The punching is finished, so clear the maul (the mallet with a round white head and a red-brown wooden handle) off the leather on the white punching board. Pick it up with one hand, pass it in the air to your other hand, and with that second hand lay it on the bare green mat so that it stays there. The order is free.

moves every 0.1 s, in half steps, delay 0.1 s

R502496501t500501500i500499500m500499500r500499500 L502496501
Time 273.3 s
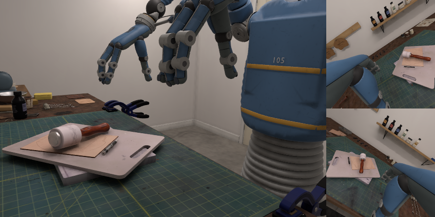C513 R468528499500600500416500446154t526483696i537667699m507668700r478668694e555381563 L524511386500600500584500554154t526517696i537333698m507332700r478331694e632381447

R501496494500502500500t500509502i500491501m500491500r500491500 L502496501
R496496482498508500500t500511502i500488501m500488500r500488500
R491498459496514501500t500516501i500486501m500488500r500488500
R481498437494524501500t500512500i500488500m500488500r500488500
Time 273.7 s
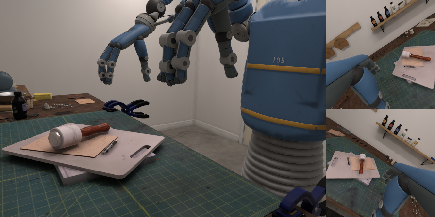C513 R467528497500600499415500448139t527492698i537656700m507658700r478658694e555382562 L524511387500600500584500554154t526517696i537333698m507332700r478331694e632381447

R475498409492532502500t500510500i500488500m500488500r500488500
R468498390490538502500t500511500i500489500m500488500r500488500
R467500374488544503500t500512500i500488500m500488500r500488500
R464502369489546505500t500510500i500489500m500488500r500488500
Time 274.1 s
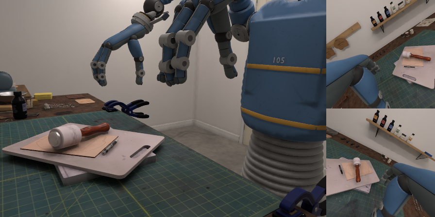C513 R462529483501600495406499465110t527507698i537641700m507643700r478644694e561387545 L524511386500600500584500554154t526517696i537333698m507332700r478331694e631381447

R472502379489540505500t500509500i500489500m500488500r500488500e553606356
R479502402491532506500t500509500i500495500m500488500r500489500e524586406
R483500426491524506500t500509500i500495500m500495500r500495500e498562447
R483502442494520508500t500497500i500499500m500500499r500496500e482552467
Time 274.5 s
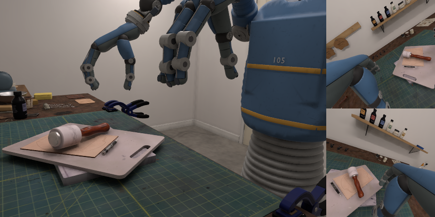C513 R457530463500599490401499487084t527519698i537630700m507629700r478629694e570401522 L524512386500600500584500554154t526517696i537333698m507332700r478331694e632381447

R481502445493520506500t500506499i500493499m500498499e474552475
R477508427491526504500t500503500i500497500m500497500e463568472
R472512404488534503500t500513499i500494500m500496500e451592466
R468518390488540503500t500501500i500501500m500501500e442614462
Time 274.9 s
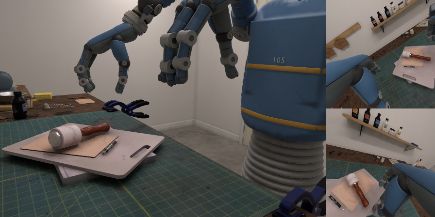C513 R453531451497599486400497501076t527524698i537625700m507626699r478627694e568408518 L524511386500600500584500554154t526517696i537333698m507332700r478331694e632381447

R467522391489540505500m500500501e439634459
R469526400489536505500e440646463
R476530413489530505500m500499500e440652471
R481534428489526505500e439654483
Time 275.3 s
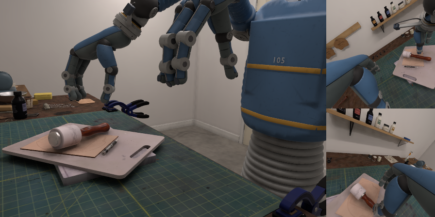C513 R447535433493598483403497525075t526525698i537625699m507626700r478627694e560426512 L524511386500600500584500554154t526517696i537333698m507332700r478331694e632381447

R486532450491518504500e445638492
R489528470492510502500e456618498
R493518487494504501500e466584506
hold
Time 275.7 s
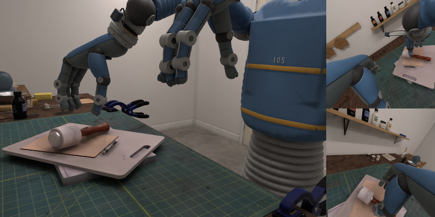C513 R444541423490598481407497536075t526524698i537626699m507626699r478627694e553445509 L524511386500600500584500554154t526517696i537333698m507332700r478331694e632380447

hold
hold
hold
hold
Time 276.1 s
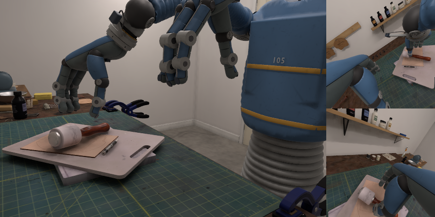C513 R443542423489597480407497536075t526524698i537626699m507626699r478627694e551447510 L524511386500600500584500554154t526517696i537333698m507332700r478331694e632380447

R504504507t500505500i500495500m500496500r500495500
R504512507
R504524509m500496500r500495500
R506536509498498500500t500504500i500496500m500496500r500495500
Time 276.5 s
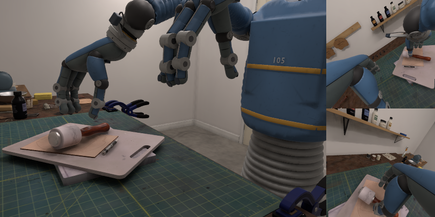C513 R443543423489597480407497536068t527528698i537621699m507622699r478623694e551448510 L524511386500600500584500554154t526517696i537333698m507332700r478331694e632380447

R506548509i500496500m500496500r500495500
R506556507t500503500i500496500m500496500r500495500
R504556507t500503500i500496500m500496500r500495500
R503550505t500504500i500496500m500496500r500495500
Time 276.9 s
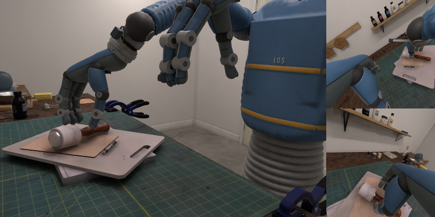C513 R444552423490597479406498535060t527531698i537617699m507618699r478617694e551451509 L524511386500600500584500554154t526517696i537333698m507332700r478331694e632380447

R504538507i500496500m500496500r500495500
R506524507t500504500i500496500m500496500r500495500
R506510507t500504500i500496500m500496500r500495500
Rt499504500i500496500m500496500r500495500
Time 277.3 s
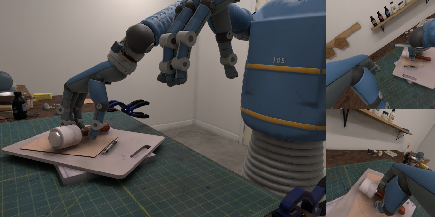C513 R444559423490597479406498535051t527536698i537612699m507613699r478610694e550457508 L524511386500600500584500554154t526517696i537333698m507332700r478331694e632380447

Rt499504500i500496500m500496500r500495500
Rt500504500i500496500m500496500r500495500
Rt500504500i500496500m500496500r500495500
Rt500505500i500496500m500496500r500495500
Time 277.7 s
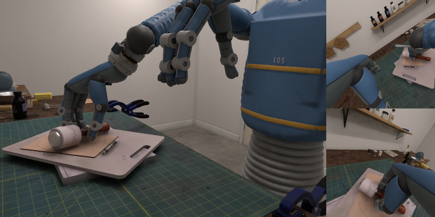C513 R444559423489597479406497535041t526540698i537607699m507608699r478604694e551457508 L524511386500600500584500554154t526517696i537333698m507332700r478331694e632380447

Rt500505500i500496500m500496500r500495500
Rt500505500i500496500m500496500r500495500
Rt500505500i500496500m500496500r500495500
Rt500505500i500496500m500496500r500495500
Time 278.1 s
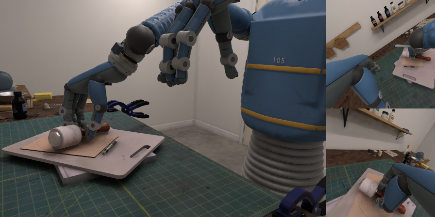C513 R444559423489597479406497535031t527546698i537602699m507603699r478598694e550457508 L524511386500600500584500554154t526517696i537333698m507332700r478331694e632380447

Rt500505500i501500500m500496500r500495500
Rt499500500i500501500m500496500r500495500
Rt500499500m500496501r500495500
Rm500496501r500500499
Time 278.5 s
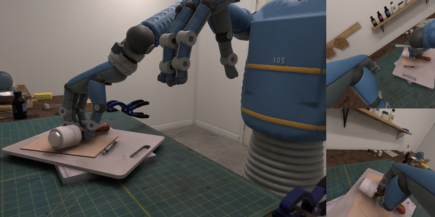C513 R444559423489597479406497535025t527549698i537602700m507598699r478592694e550457508 L524511386500600500584500554154t526517696i537333698m507332700r478331694e632380447

Rm500495500r500501500
Rm500494500
Rt500507499i500498500m500498499r500501500
Rt501518496i500492498m500497498r500500499
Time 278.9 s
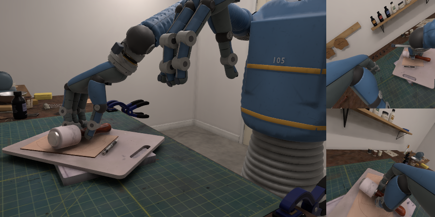C513 R444559423489597479406497535025t527547698i537602700m507593700r478593694e550457508 L524511386500600500584500554154t526517696i537333698m507332700r478331694e632380447

Rt502529491i500486496m500494496r500499499
Rt502524492i500488496r500498499
R506494509t502523493i500487496m500490496
Ri500486496
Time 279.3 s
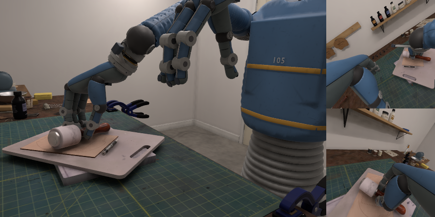C513 R444559423489597479406497535020t527552697i537600699m507595700r478593693e551457508 L524511386500600500584500554154t526517696i537333698m507332700r478331694e632380447

R506492509
hold
hold
hold
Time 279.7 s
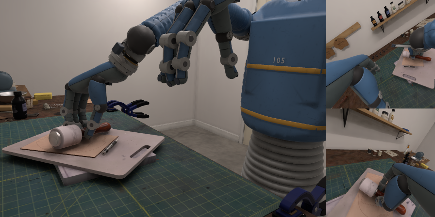C513 R444559424489597479406497535020t526551698i537600699m507595700r478592693e551456508 L524511386500600500584500554154t526517696i537333698m507332700r478331694e632380447

R505482505t503527492i499485496m501490496 Lt500495501i500505501m500506500r500506500
R505466505t503530490i499483495m501489496r500498499 Lt500489502i500512501m500512500r500512500
R513442503499498502500t504533488i500482494m501488495r500497499e492484508 L499496502i500513501m500512500r500512500
R522420499499494504500e493458512 L499494502502502500500t500486500i500512500m500512500r500512500
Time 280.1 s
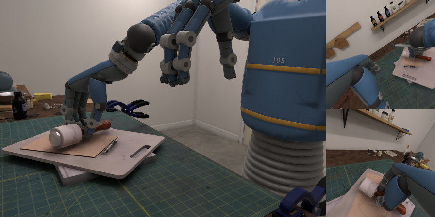C513 R444557423489597479406497535020t526552698i536600700m507595700r478592693e551455508 L524511386500600500584500554142t527510698i537342700m507341700r478340694e632380447

R541406492502484510500e505428511 L494492501t500489500i500511500m500512500r500512500
R560404484504474516500e517412510 L492492502504502499500t500490500i500511500m500512500r500512500
R580414475505466519500e529408510 L486492501506504499500t500499500i500499500m500501500r500506500
R594430472505464521500e534416513 L479490499508506500500t500492500i500503500m500501500r500505500
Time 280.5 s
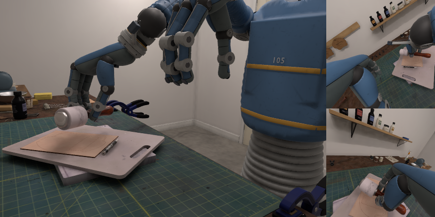C513 R450543422484597479404490526020t527552698i537600700m507595700r478592693e555438510 L523511386501600502585498553115t527496698i537356700m507355699r478355694e632381445

R603444468505462521500e532430513 L470486495510508500500t500499500m500503500
R609454467505460521500e525442513 L459484493512510499500t500497500i500504500r500504500
R613464464505458519500e514452517 L447486492518514498500t500497500i500504500m500505500r500502500
R613472466505458519500e503462520 L435488493520516499500t500492500i500504500m500501500
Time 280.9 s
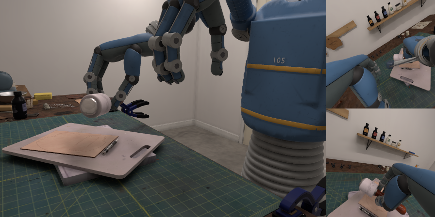C513 R466534416475594478403475503020t527552698i537600700m507595700r478592693e565421511 L518509385503600508587493549110t527494698i537358700m507358700r478359694e632385438

R613478466506460517500e483474524 L426496492524518498500t500478500i500511500m500505500
R611484466506460515500e466484530 L423506495526518498500t500499500i500501500m500501500
R601486468505462511500e448496533 L430518500525518500500t500505500i500498500
R587490476504466509500e438506533 L440526506523514501500
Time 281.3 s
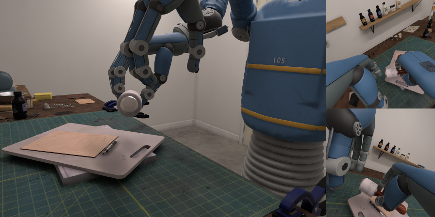C513 R485531409468591475410463479020t527552698i537600700m507595700r478592693e568413515 L505509384509597522591483537093t527482699i537364700m507361700r478359694e626398423

R566490483503474505500e440514526 L459530509517510502500
R547492489500482502500e451518518 L472526511511506504500
R528494496500490498500e463520509 L486518511
hold
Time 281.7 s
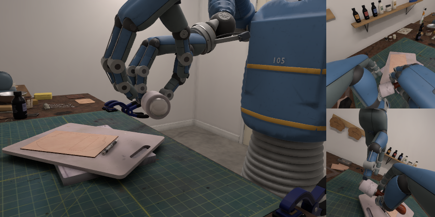C513 R496530405467590472416458465020t527551698i537599699m507595700r478592693e562411519 L498514385512594531593479529103t527490698i537361700m507360700r478359694e618414415

L499498506
hold
hold
hold
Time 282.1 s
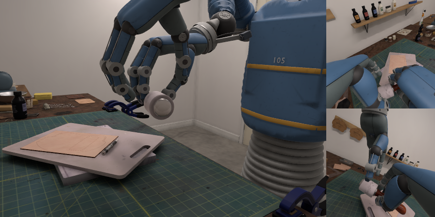C513 R497530405469591472416460464020t527551698i537599699m507595700r478592693e560411521 L498515386511594531594480529103t527490698i537361700m507360700r478359694e618415414

L503496503500500500500
L503496503
R501492504
R499492504498500500500
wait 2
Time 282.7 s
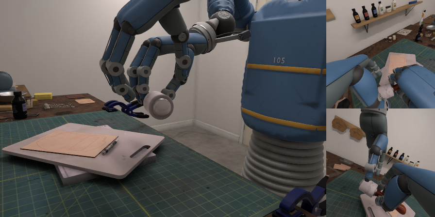C513 R496530404469591471416460464020t527551698i537599699m507595700r478592693e560411521 L498515386511594531594480529103t527490698i537361700m507360700r478359694e618415414

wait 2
L502502508t500497500i500504500m500505500r500505500
L502510510
L504520516i500504500m500505500r500505500
L504530518t500497500i500504500m500505500r500505500
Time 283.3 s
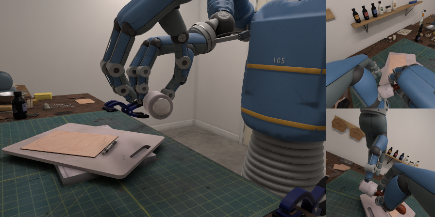C513 R496530405469591471416460464020t527551698i537599699m507595700r478592693e560411521 L498516386511594531594480529098t527488698i537364700m507364700r478363694e618415414

L505542523i500504500m500505500r500505500
L506550525t500497500i500505500m500505500r500505500
L507548523t500497500i500505500m500505500r500505500
L507544521t500497500i500505500m500505500r500505500
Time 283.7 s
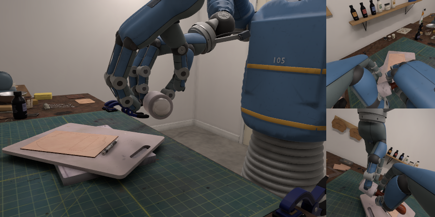C513 R496530405469591471416460464020t527551698i537599699m507595700r478592693e560411521 L498523389511594531594480529091t527485698i537368700m507369700r478369694e618416414

Ri499481494 L506532517t500497500i500505500m500505500r500505500
L505522513t500496500i500505500m500505500r500505500
Lt500496500i500505500m500505500r500505500
L503502505t500496500i500505500m500505500r500505500
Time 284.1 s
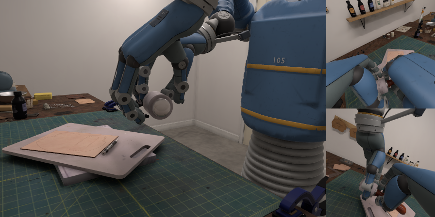C513 R496530404469591471416460464020t527551698i537599700m507594700r478592693e560411521 L499530391511594531594480529081t527482698i537374700m507375700r478375694e617417414

Lt500496500i500506500m500505500r500505500
Lt500495500i500506500m500505500r500505500
Lt500495500i500506500m500505500r500505500
Lt500495500i500506500m500505500r500505500
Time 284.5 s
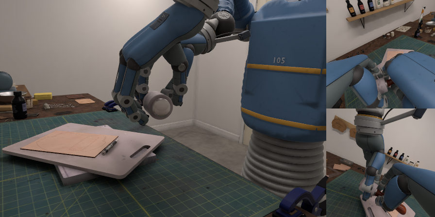C513 R496530405469591471416460464020t527551698i537599700m507594700r478592693e560411521 L499530392511594531594480529069t527477698i537381700m508382700r478381694e617417414

Lt499495500i500506500m500505500r500505500
Lt499494500i500506500m499505500r500505500
Lt500494500i500501500m499505500r500505500
Lt500494500m500505500r500505500
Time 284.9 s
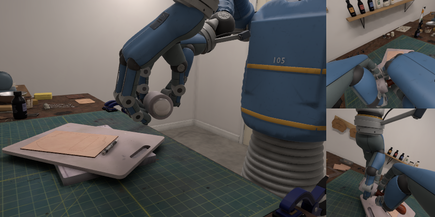C513 R496530405469591471416460464020t526551698i537599700m507594700r478592693e560411521 L499530392511594531594480529057t526470698i537387700m507388700r478387694e617417414

R501494504 Lt500494500m500501500r500505500
Lt501488498i500510498m500503499r500505500
Lt502475494i500517496m500507497r500503499
Lt503465490i500522494m501511496r500505498
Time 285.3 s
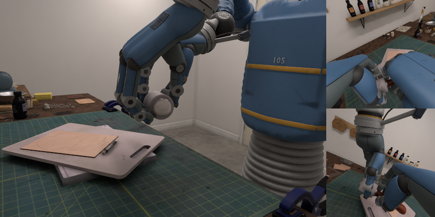C513 R496530404469591471416460464020t526551698i537599700m507594700r478592693e560411521 L499530392511594531594480528051t527466698i537388700m507390700r478392694e617417414

Lt502466491i500521495r500505498
Lt502465491i500522495m501511497
Lm500511497r500504499
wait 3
L504492507
hold
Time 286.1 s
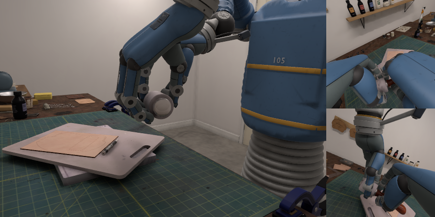C513 R496530405469591471416460464020t526551698i537599700m507594700r478592693e559411521 L499530392511594531594480529049t527465698i537390700m507391699r478393693e618417414

L504490509
L502492508
hold
hold
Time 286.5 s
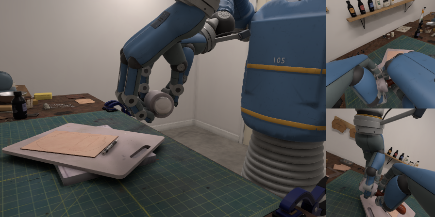C513 R496530405469590471416460464020t526551698i537599700m507594700r478592693e560411521 L499530392510594531594480529049t527465698i537389700m507391699r478393693e618416414

R500500502t504527492i499486495m501490496
Rt501510498i500494499m500496499r500499500
Rt500499500i500501500m500501500r500501500
Rt500498500i500502500m500502500r500502500
Rt500498500i500504500m500504500r500504500
Rt500497500i500504500m500504500r500505500
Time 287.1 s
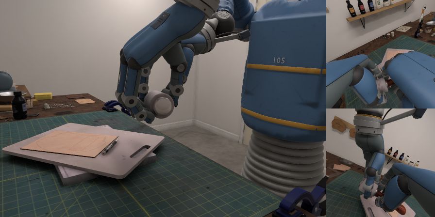C513 R496530405469590471416460464024t526548698i536600700m507596700r478593693e559411521 L499530392511594531594480529049t527465698i537389700m507391699r478393693e618416414

Rt501490499i501513500m500514499r500513500
Rt501484499i501520500m500517499r500519500
Rt501488500i501521500m500515500r500518501
Rt500495501i500511500
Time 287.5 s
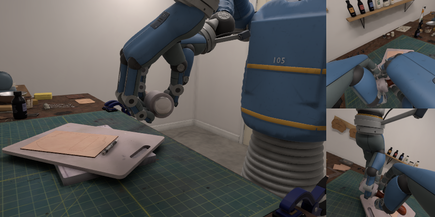C513 R496530404469590471416459465045t526539698i537612700m507608699r478606693e560411521 L499530392511594531594480529049t527465698i537389700m507391699r478393693e618416414

Ri500498500
Rt500501500i500493500
R501496506
R504486509e479514505 L507494494500502500500
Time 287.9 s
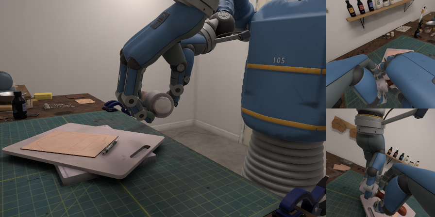C513 R496530404469590471416459464058t526534698i537619700m507616700r478616694e560411521 L499530392511594531594480529049t527465698i537389700m507391699r478393693e618416414

R506474517e462510521 L512494483
R505456532e441500545 L524498464501508504500
R502442551e440484561 L533502447499516506500
R490430574e448464576 L542514431499526513500
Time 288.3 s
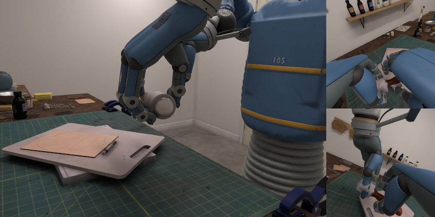C513 R497527406468590471416459465056t526534698i537616699m507616700r478616694e556410525 L501530390511595531594480527049t527465698i537389700m507391699r478393693e619417412

R478426593 L544528424499534515500
R464434609 L546552424500538516500
R451442616 L540570431500540518500
R448458611 L533588447500540518500
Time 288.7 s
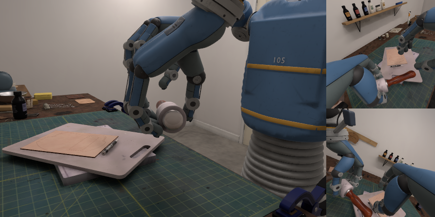C513 R495515420468590470416458465056t526534698i537616699m507616700r478616694e550400540 L507535377510596527599487509049t527465698i537389700m507391699r478393693e625426400

R449468600 L526598463500538518500t501466491i499522494r501504499
R459480579 L520596479499532515500
R470486558 L516588488498522511500
R485492534 L509568496
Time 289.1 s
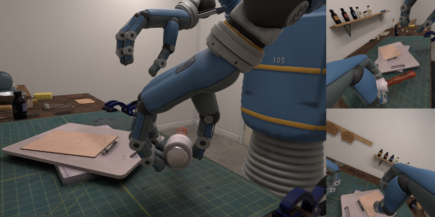C513 R486510436468590470416459464056t526534698i537616699m507616700r478616694e545393555 L511552369507597524599497486049t527465698i537389700m507391699r478393693e628447390

L506548499
R498496511 L503524503
hold
L503496505
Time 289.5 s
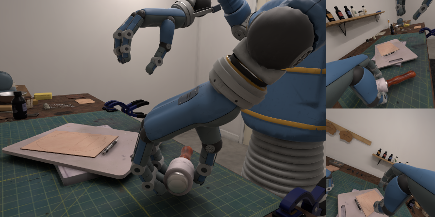C513 R484509440469590470416459464056t526534698i537616699m507616700r478616694e544392559 L512562367506597524598499481049t527465698i537389700m507391699r478393693e627456389

L503494505500500500500
hold
hold
hold
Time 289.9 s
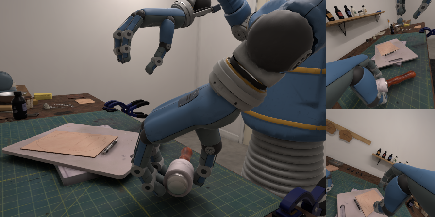C513 R484509440469590471416459465056t526534698i537616699m507616700r478616694e544392559 L512563368505597524598499481049t527465698i537389700m507391699r478393693e627456388

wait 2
L503496505
L503500505498500500500
L503504505
L503506503496500501500
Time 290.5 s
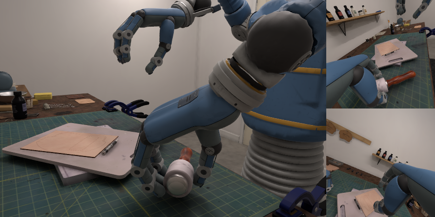C513 R484509440469590471416460464056t526534698i537616699m507616700r478616694e544392559 L512563368505597524598499481049t527465698i537389700m507391699r478393693e627456388

L503506503
L503506503
L503506505
L503506505
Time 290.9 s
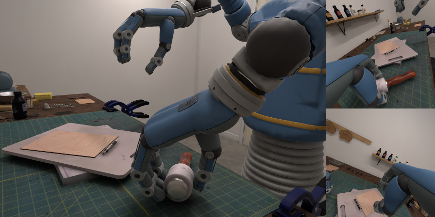C513 R484509440469590471416460464056t526534698i537616699m507616700r478616694e544392559 L512566368505597522598499481049t527465698i537389700m507391699r478393693e627456388

L503506505
L503492505
L503492503
hold
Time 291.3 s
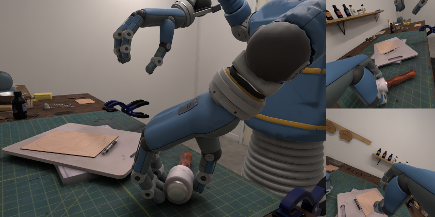C513 R484509440469590471416459464056t526534698i537616699m507616700r478616694e544392559 L512567368505597522598500481049t527465698i537390700m507391699r478393693e627457388

hold
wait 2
L503496503t500470493i500519495m501509497r501503499
Lt500488498i500508498m500504499r500501500
Lt500501500i500499500m500499500r500499500
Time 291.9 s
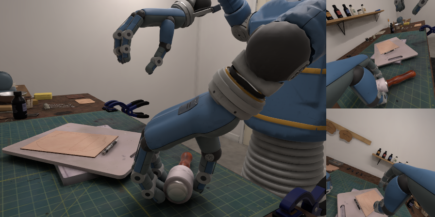C513 R484509440469590471416460464056t526534698i537616699m507616700r478616694e544392559 L512567368505597522598499481049t527465698i537390700m507391699r478393693e627457388

Lt500502500i500498500m500498500r500498500
Lt500502500i500497500m500497500r500497500
Lt500503500i500496500m500496500r500496500
Lt500509500i500488500m500488500r500486500
Lt500515500i500483500m500482500r500483500
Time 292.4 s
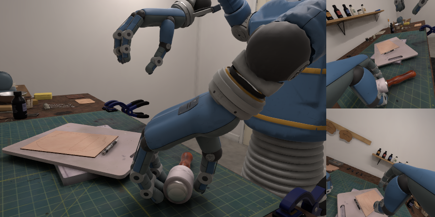C513 R484509440469590471416460464056t526534698i537616699m507616700r478616694e544392559 L512567368505597522598499481058t527469698i537385700m507387700r478389693e627457388

Lt500511500r500483500
Lr500490500
Lm500497500
Lr500498500
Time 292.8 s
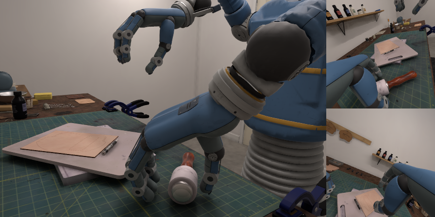C513 R484509440469590471416460464056t526534698i537616699m507616700r478616694e544392559 L512567368505597522598499481086t526482698i537370700m507370700r478370694e627457388

Lt500499500
L503488503
L503476505
L503456505
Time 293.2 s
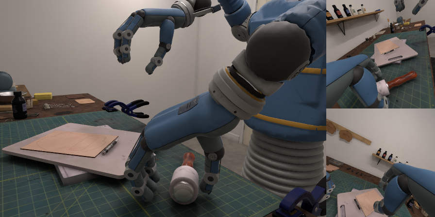C513 R484509440469590471416460464056t526534698i537616699m507616700r478616694e544392559 L512566368505597522598499481086t526481698i537369700m507369700r478369694e627457388

L505438505
L510418506
L516400507
L525390509
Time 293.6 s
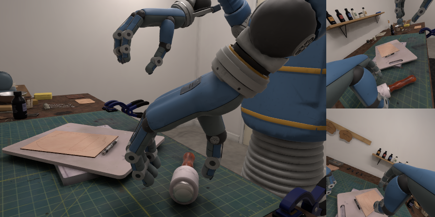C513 R484509440469590471416460464056t526534698i537616699m507616700r478616694e544392559 L513556368505597522598500481086t526481698i537369700m507369700r478369694e629451388

L533388511
L537398510500500498500
L536414512
L531436509
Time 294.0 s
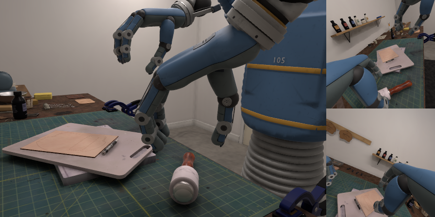C513 R484509440469590471416460464056t526534698i537616699m507616700r478616694e544392559 L518539369504598521598500481086t526481698i537369700m507369700r478369694e637436387

L525454509
L516472507
hold
hold
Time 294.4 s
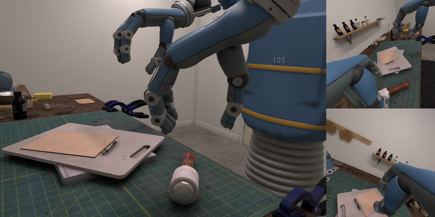C513 R484509440469590471416460464056t526534698i537616699m507616700r478616694e544392558 L521532370504598521598500481086t526481698i537369700m507369700r478369694e642429387

hold
hold
hold
hold
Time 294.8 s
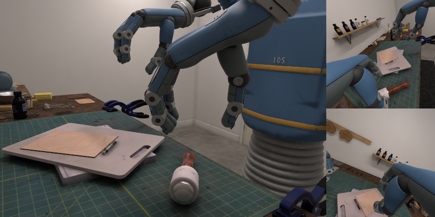C513 R484509440469590471416460464056t526534698i537616699m507616700r478616694e544392558 L522532370505598522598499481086t526481698i537369700m507369700r478369694e642429387

hold
hold
hold
hold
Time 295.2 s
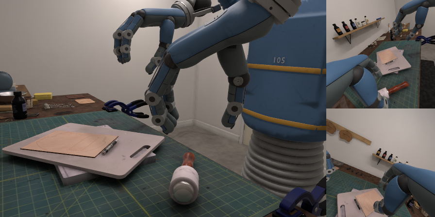C513 R484509440469590471416460464056t526534698i537616699m507616700r478616694e544392559 L522532370505598522598499481086t526481698i537369700m507369700r478369694e642429387

hold
hold
hold
hold
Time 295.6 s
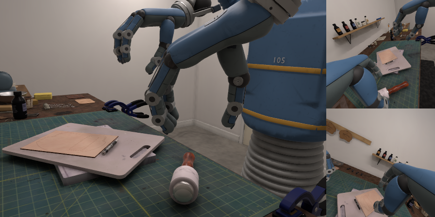C513 R484509440469590471416460464056t526534698i537616699m507616700r478616694e544392559 L522532370505598522598499481086t526481698i537369700m507369700r478369694e642429387

done
